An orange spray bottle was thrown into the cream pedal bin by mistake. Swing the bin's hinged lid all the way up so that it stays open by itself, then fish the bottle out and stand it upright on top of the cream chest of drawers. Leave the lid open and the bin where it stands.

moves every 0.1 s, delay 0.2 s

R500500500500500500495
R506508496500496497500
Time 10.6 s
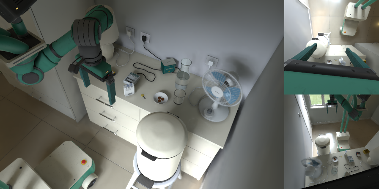C551 R459672388500600500422500562128e451644474

R514521491501489493490
R519529488502485491500
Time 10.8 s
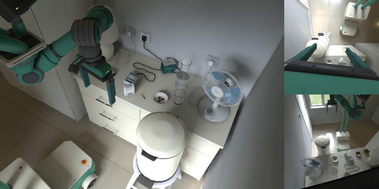C551 R459672388501600500421501562128e451644474

R520531487502484490484e504502491
R520531487502485490500e507507488
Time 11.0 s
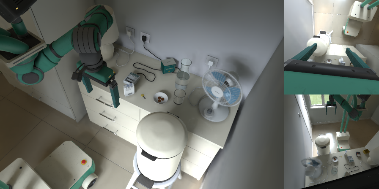C551 R463678385507600502416505553128e451644474

R521530487501485490495e506505487
R520530487501484489500
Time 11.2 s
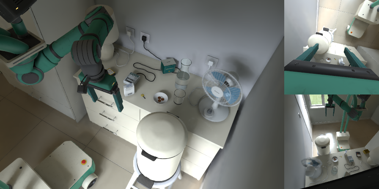C551 R468685382514599505410511543112e452644472

R520530488502484489495
R519529487502485490500
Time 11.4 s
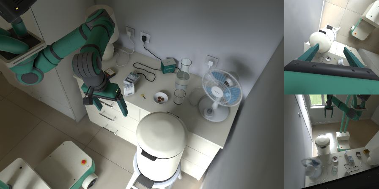C551 R472692379521598508407517532107e454645468

R520529488501485490495
R520530488501485490500
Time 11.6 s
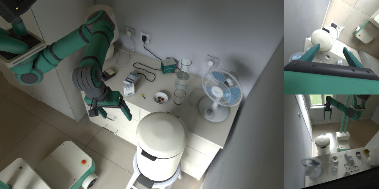C551 R477699377527595513405524521102e454645464

R519530488501485490495
R518530488501485490500
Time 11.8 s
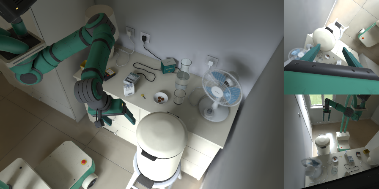C551 R481705374532593518405531509097e455645459

R518530490502485489495
R518530490502484489500
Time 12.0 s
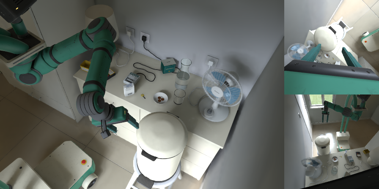C551 R485712371537590523408538499092e456646453

R517530490501484490496
R517531491501485490500
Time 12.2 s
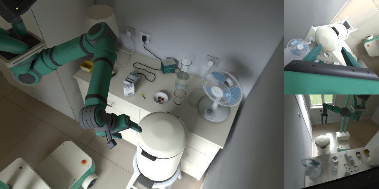C551 R489719369541586530412546488087e457648446

R516531492502485490496
R515531493502485490500
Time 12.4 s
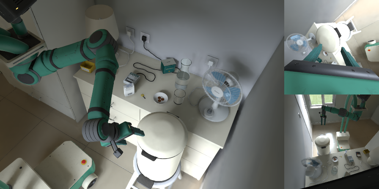C551 R493726367543583536418552478083e459652439

R515532494502485490497
R514533495502485489500
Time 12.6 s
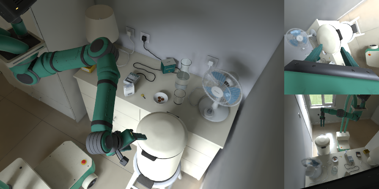C551 R497733365544579542425559470079e460656432

R512533495501485489497
R511534497501485490500e499527470
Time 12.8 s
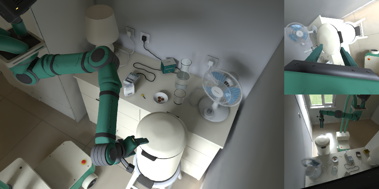C551 R500740364545575549434565462076e460662424

R511535499502485490500e495523468
R509536501502485490500e495526471
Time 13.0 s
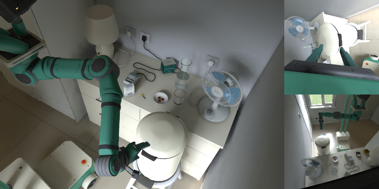C551 R503748363544570555444570455073e461668417

R507537504501485490500
R505528505501489492500
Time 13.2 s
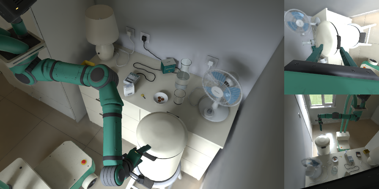C551 R505756363542566562456575451073e460674410

R502512502
hold
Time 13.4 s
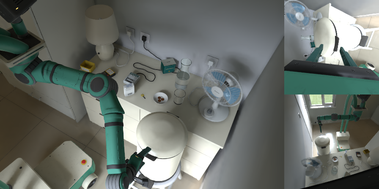C551 R507764364540562567467578447073e459681404

hold
R506508510
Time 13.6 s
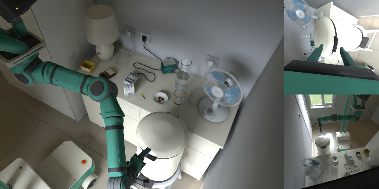C551 R507765364540561568469579447073e459684403

R512516520
R513517522
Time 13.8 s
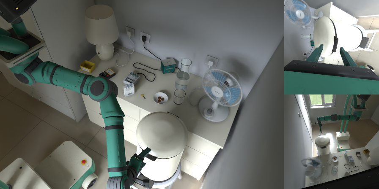C551 R507766365540562568469579447073e459684403

R511513517
R507507512
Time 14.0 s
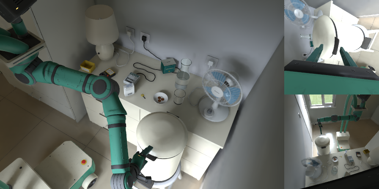C551 R510770370540561568469579447073e460685406

R504499507499499501500
R502489503498500501500
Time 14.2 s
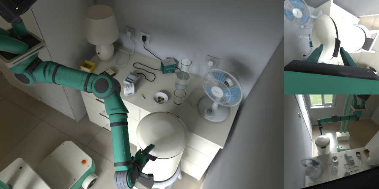C551 R512773373540561568469579447073e462687409

R501480502497500502500
R502469504495500503500
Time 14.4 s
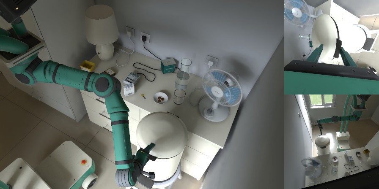C551 R513772374539563568469578446073e462686410

R504462506493500504494
R506455509491499505500
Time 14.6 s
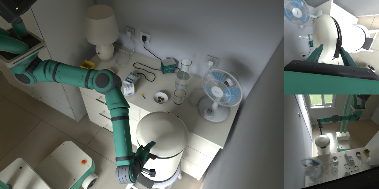C551 R513767375538565566467576444073e463683413

R507452512491500505489
R509451515490500506500
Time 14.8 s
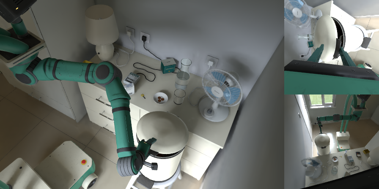C551 R514758376536570561465571439067e463677418

R511453518490499506490
R512454521490500506500
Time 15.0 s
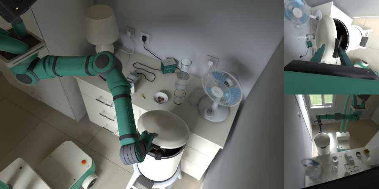C551 R515747379533576556462565434057e463669425

R513456524490500506491
R515459527490500506500
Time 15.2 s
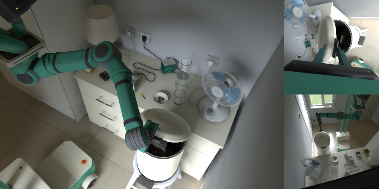C551 R518737383529582550459557429047e463663434

R517463528490500506490
R519466531491500506500
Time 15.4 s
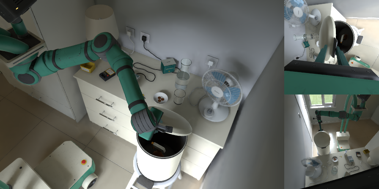C551 R521728388525587543456550425038e462658442

R520469534491500505490
R521472536490499505500
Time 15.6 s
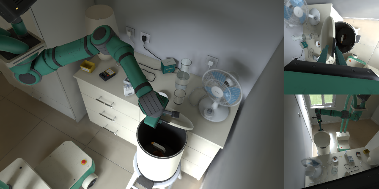C551 R525720395521591536454542421028e460654450

R522476538490499506500
R523480539491500506500
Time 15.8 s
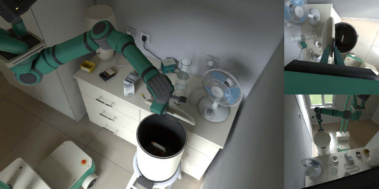C551 R529713402517594529453534419018e459653457

R523483540491500505500
R523487541491500504500
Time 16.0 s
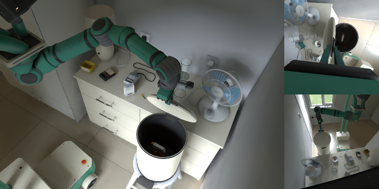C551 R534708411512597522452525416018e458652462

R523491540492500504500
R521495535493500504500
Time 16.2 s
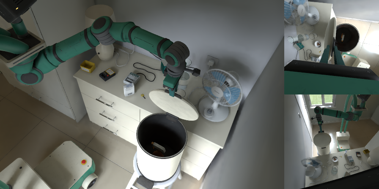C551 R539704420508599515451517415018e458653466

R517498528494500503500
R514499523496500502500
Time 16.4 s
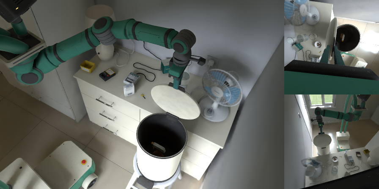C551 R544703429505600508450509414018e459655468

R511500519497500502500
R509500514498500502500
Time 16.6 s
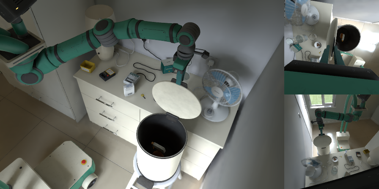C551 R548703435502600503450504413018e460657468

R507501511498500501500
R503501506
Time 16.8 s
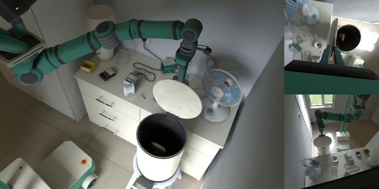C551 R550703438500600501450501413018e461659466

R501500503
hold
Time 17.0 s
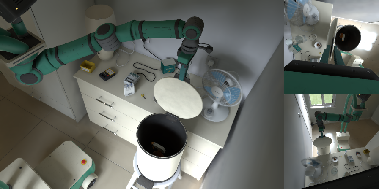C551 R551703441500600499450499413018e461660463

hold
R500486500
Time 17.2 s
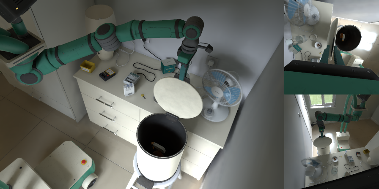C551 R551703441500600499450500413018e461660463

R499474498500500500503
R494475490
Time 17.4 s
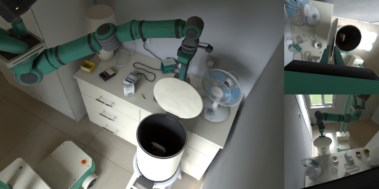C551 R551702441500600500450500413018e461660463

R490483483501500500509
R486490476
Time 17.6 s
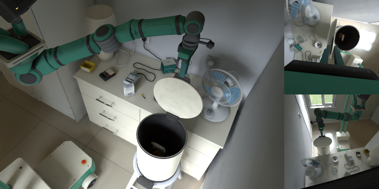C551 R551696439500600499450499413021e461658458

R483498471500500500508
R479502467
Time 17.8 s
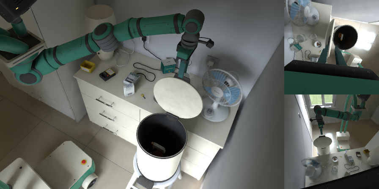C551 R548692435500600500450500413027e460656457

R477505461500500500509
R476512460
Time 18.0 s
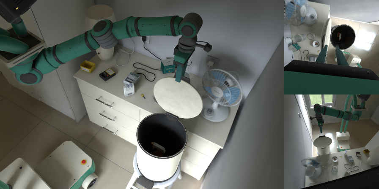C551 R544693428500600500450501413035e459654461

R477521461499500501505
R480531467
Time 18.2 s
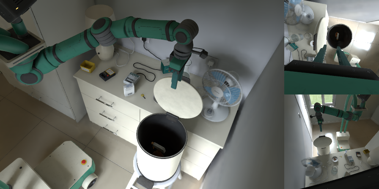C551 R539694419501600501450501413044e458653464

R484538472499500501503
R489544481
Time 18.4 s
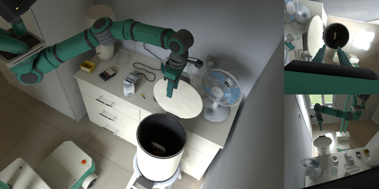C551 R534700411500600501450501413049e459654465

R493548488
R496550495
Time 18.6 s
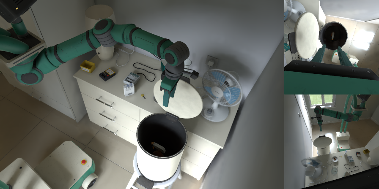C551 R531709405500600501450500413052e460657467

R498551498
R500551500
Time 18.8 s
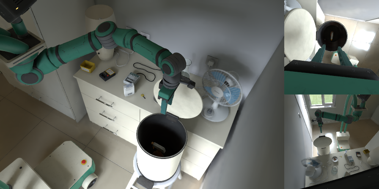C551 R530720403500600500450500413052e461661469

R500551500500500500503
R500551500
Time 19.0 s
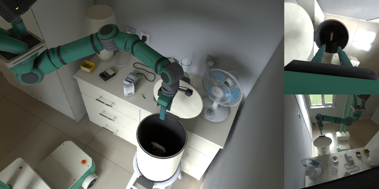C551 R529731403500600500450500413052e462667472

R500551500
R501551501
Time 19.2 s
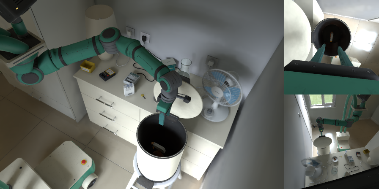C551 R529743403500600501450500413055e463672473

R500551500
R499550499
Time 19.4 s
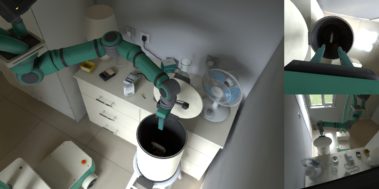C551 R529755403499600501450500413055e465678474

R500551500
R500551500
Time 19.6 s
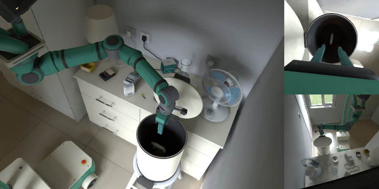C551 R529766403499600501450500413055e465684475

R500551500
R500550501
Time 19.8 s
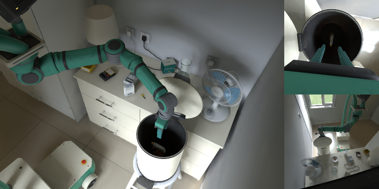C551 R529778403499600501450500413055e466690474

R500550500499500499503
R500551500
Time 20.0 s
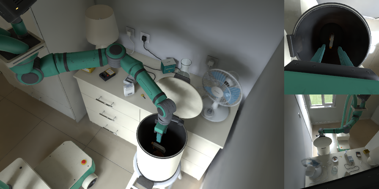C551 R529789403499600500450500413055e467697474

R500547500
R500529500
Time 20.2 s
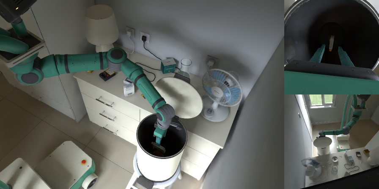C551 R529800403500600500450500413058e467703473

hold
hold
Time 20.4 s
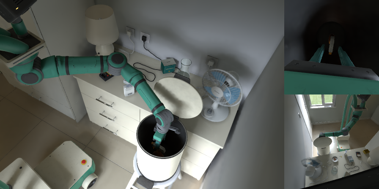C551 R529810403500600500450500413058e467710471

hold
hold
R500500500
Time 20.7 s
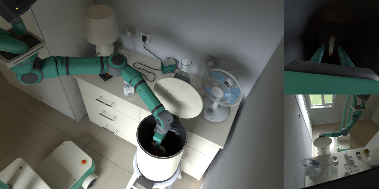C551 R529811403500600500450500413058e467711471

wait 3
R500513500500500500496
R500527500
R500532500500500500494
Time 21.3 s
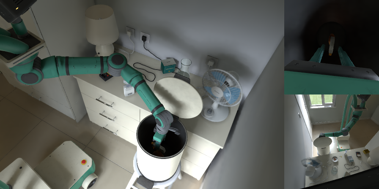C551 R529811403500600500450500413058e467711471

R501528501
R500517500500500500494
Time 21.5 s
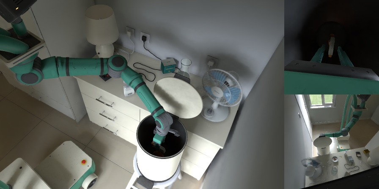C551 R529817403500600500450500413054e466714470

hold
R500500500
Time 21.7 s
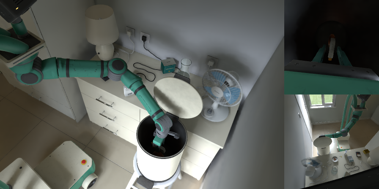C551 R529823403500600500450500413048e466718468

R500500501500500500494
hold
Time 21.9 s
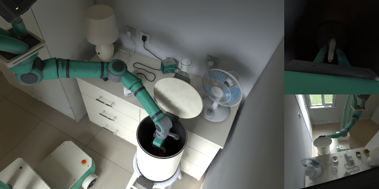C551 R529825403500600500450500413042e466719468

R500500500500500500494
hold
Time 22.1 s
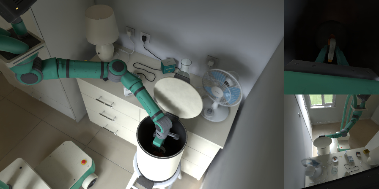C551 R529825403500600500450500413036e466719468

R500500500500500500494
hold
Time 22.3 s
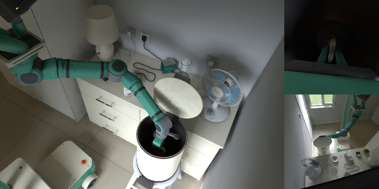C551 R529825403500600500450500413030e466719468

R500499500500500500494
hold
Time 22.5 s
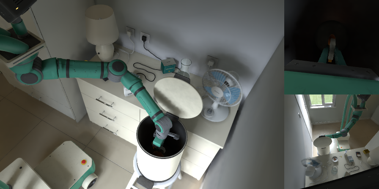C551 R529825403500600500450500414024e466719468

R500499500500500500494
hold
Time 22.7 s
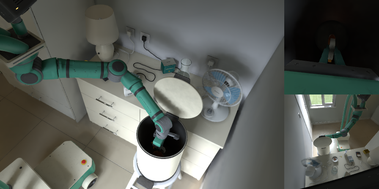C551 R529825403500600500450500413021e466719468

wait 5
R500498500
hold
hold
R500486500
R500472500
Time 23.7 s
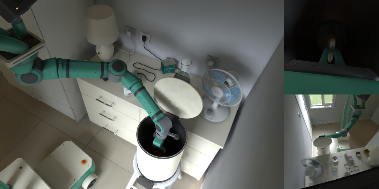C551 R529825403500600500450500414021e466719468

R500458500
R500448500
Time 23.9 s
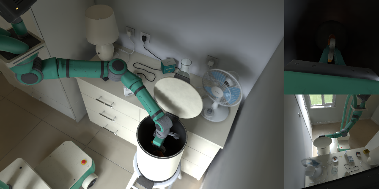C551 R529821403500600500450500413021e466718468

R501444500
R501445500
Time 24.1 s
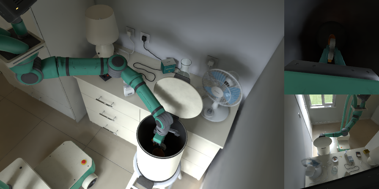C551 R529811403500600500450500414021e467713470

R500445500
R500445501
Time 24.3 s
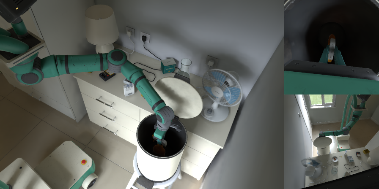C551 R529799403500600500450500413021e467706472

R500445500
R500445499
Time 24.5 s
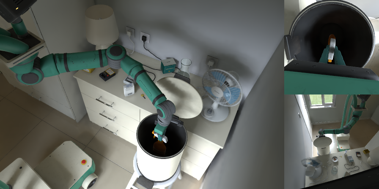C551 R529787403499600500450500413021e467699474

R501445500
R501445500
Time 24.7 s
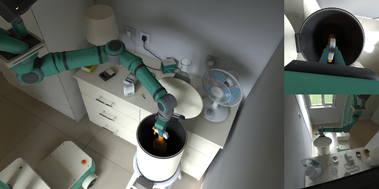C551 R529775403499600500450500413021e466692475

R500445500
R500445500
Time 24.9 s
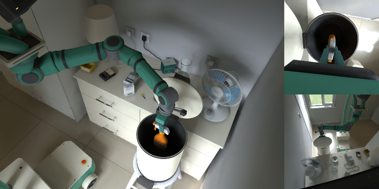C551 R529763403499600500450500413021e466685475

R501445500
R501446500
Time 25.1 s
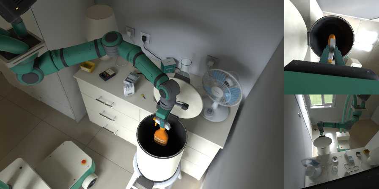C551 R529751403499600500450500413021e465679475

R500446500
R500449500
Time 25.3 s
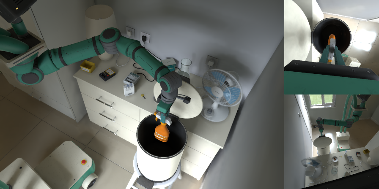C551 R529739403499600500450500413021e464673474

R500468500
hold
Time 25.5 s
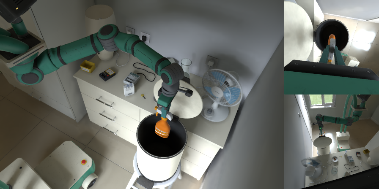C551 R529727403499600500450499414021e462667472

hold
R500499500
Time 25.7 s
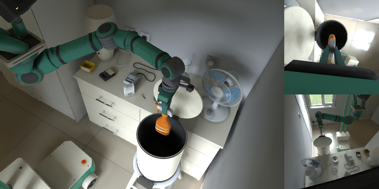C551 R529722403500600500450500413021e461663471

hold
hold
hold
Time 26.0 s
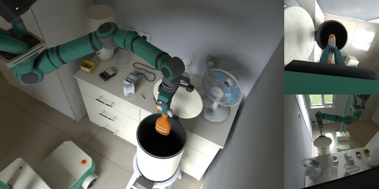C551 R529722403500600500450500413021e461663471

R500499500
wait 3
R486499514
R472498528
R465497536
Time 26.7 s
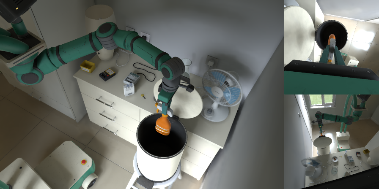C551 R529722403500600500450500413021e461664471

R463499536
R462499538
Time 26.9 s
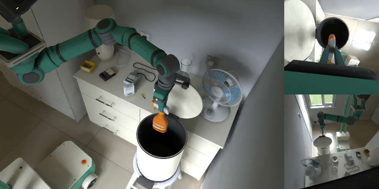C551 R524722409501600500450500414021e459662480

R463499538
R466500538
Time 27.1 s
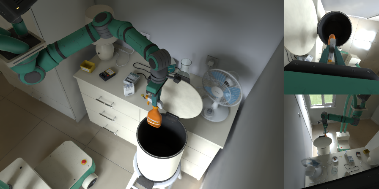C551 R516722417500600500450500413021e453660491

R470502541
R475504545
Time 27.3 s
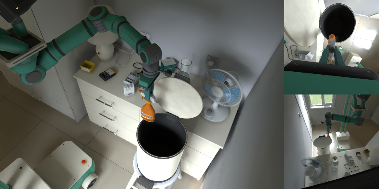C551 R508722426500600500450500413021e447659501

R480506549
R486508551
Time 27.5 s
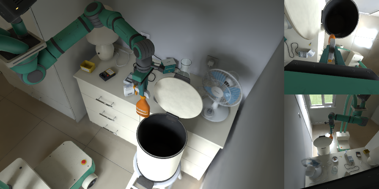C551 R501723434500600500450500414021e441658510

R491510552
R496512551
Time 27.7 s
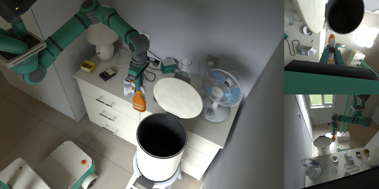C551 R496725445500600500450500414021e434659519

R501513550
R507514549
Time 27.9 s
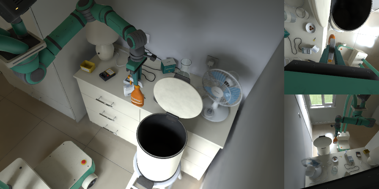C551 R494727456500600500450500413021e427661526

R511514548
R514515546
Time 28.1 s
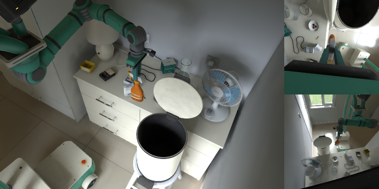C551 R494731468500600500450500414021e422664532

R515516546
R516516546
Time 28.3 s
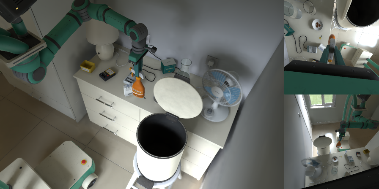C551 R497734478500600500450499413021e418667535

R516515546
R516516546
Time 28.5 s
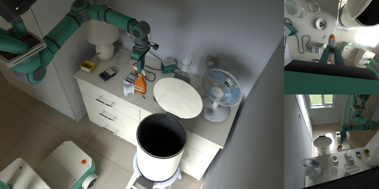C551 R500738489500600500450499413021e417671538

R515517545
R514521542
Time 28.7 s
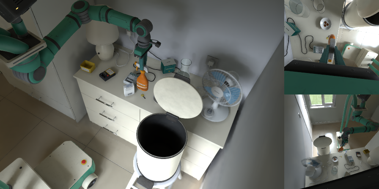C551 R503742499499600500450499413021e416674539

R514524537
R511531529
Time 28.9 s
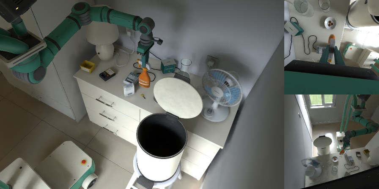C551 R507746509499600500450499413021e415677540

R508536521
R505539513
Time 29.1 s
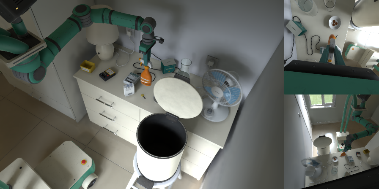C551 R510752518500600500450499413021e416681541

R502537506
R501528502
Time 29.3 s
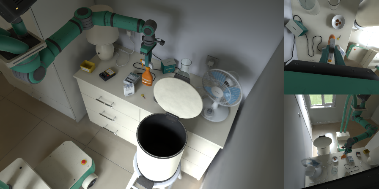C551 R511760523500600500450500413021e416686541

R500519500
R500512500
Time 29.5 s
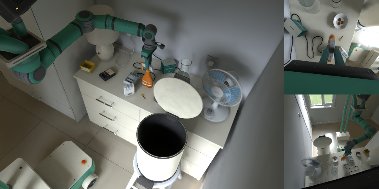C551 R512769525500600500450500413021e417691541

R500508500
R500503500
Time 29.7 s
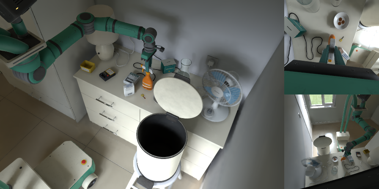C551 R512774525500600500450500414021e417693541

hold
hold
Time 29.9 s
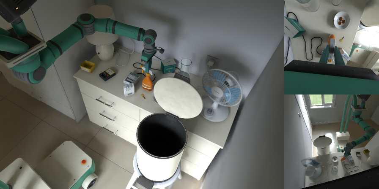C551 R512776525500600500450500413021e417694541

R500502500500500500537
R500501500
R500500500
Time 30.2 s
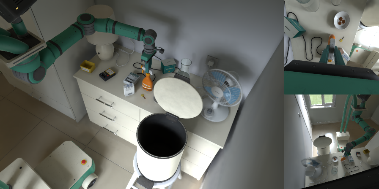C551 R512776525500600500450500413021e417694541

R500496499
R500490500
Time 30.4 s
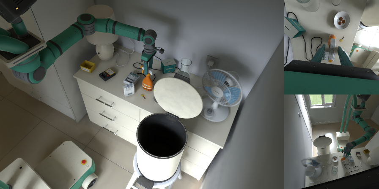C551 R512776525500600500450500413058e417695541

R500482500
R500467500
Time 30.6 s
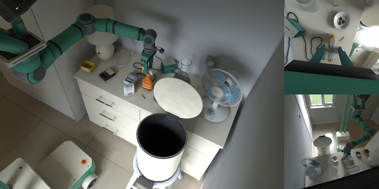C551 R512775525500600500450500413058e417694541

R500453500
R500446500
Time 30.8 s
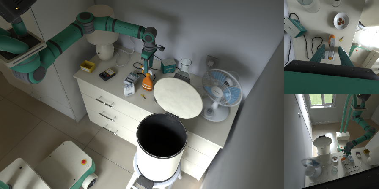C551 R512770525500600500450500413058e417692541

R500450500
R500470500
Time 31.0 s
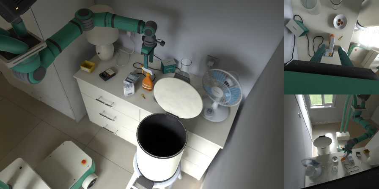C551 R512758525500600500450500413058e417686541

R500491500
hold
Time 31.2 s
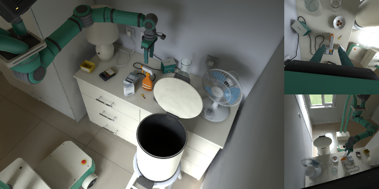C551 R512748525500600500450500413058e416680540

R500500500
hold
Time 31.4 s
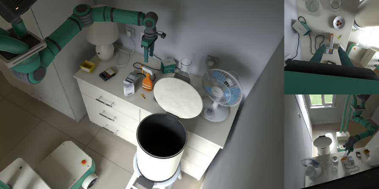C551 R512747525500600500450500413058e417679540

hold
hold
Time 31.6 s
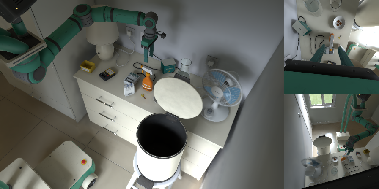C551 R512747525500600500450500413058e417679540

hold
hold
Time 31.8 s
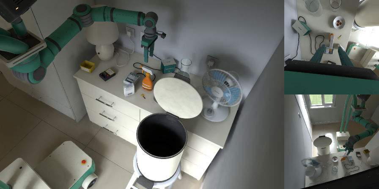C551 R512747525500600500450500413058e417679540

hold
hold
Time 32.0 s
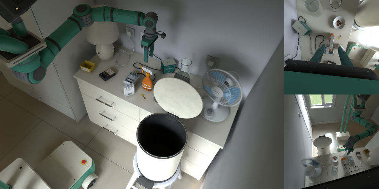C551 R512747525500600500450500413058e417679540

done
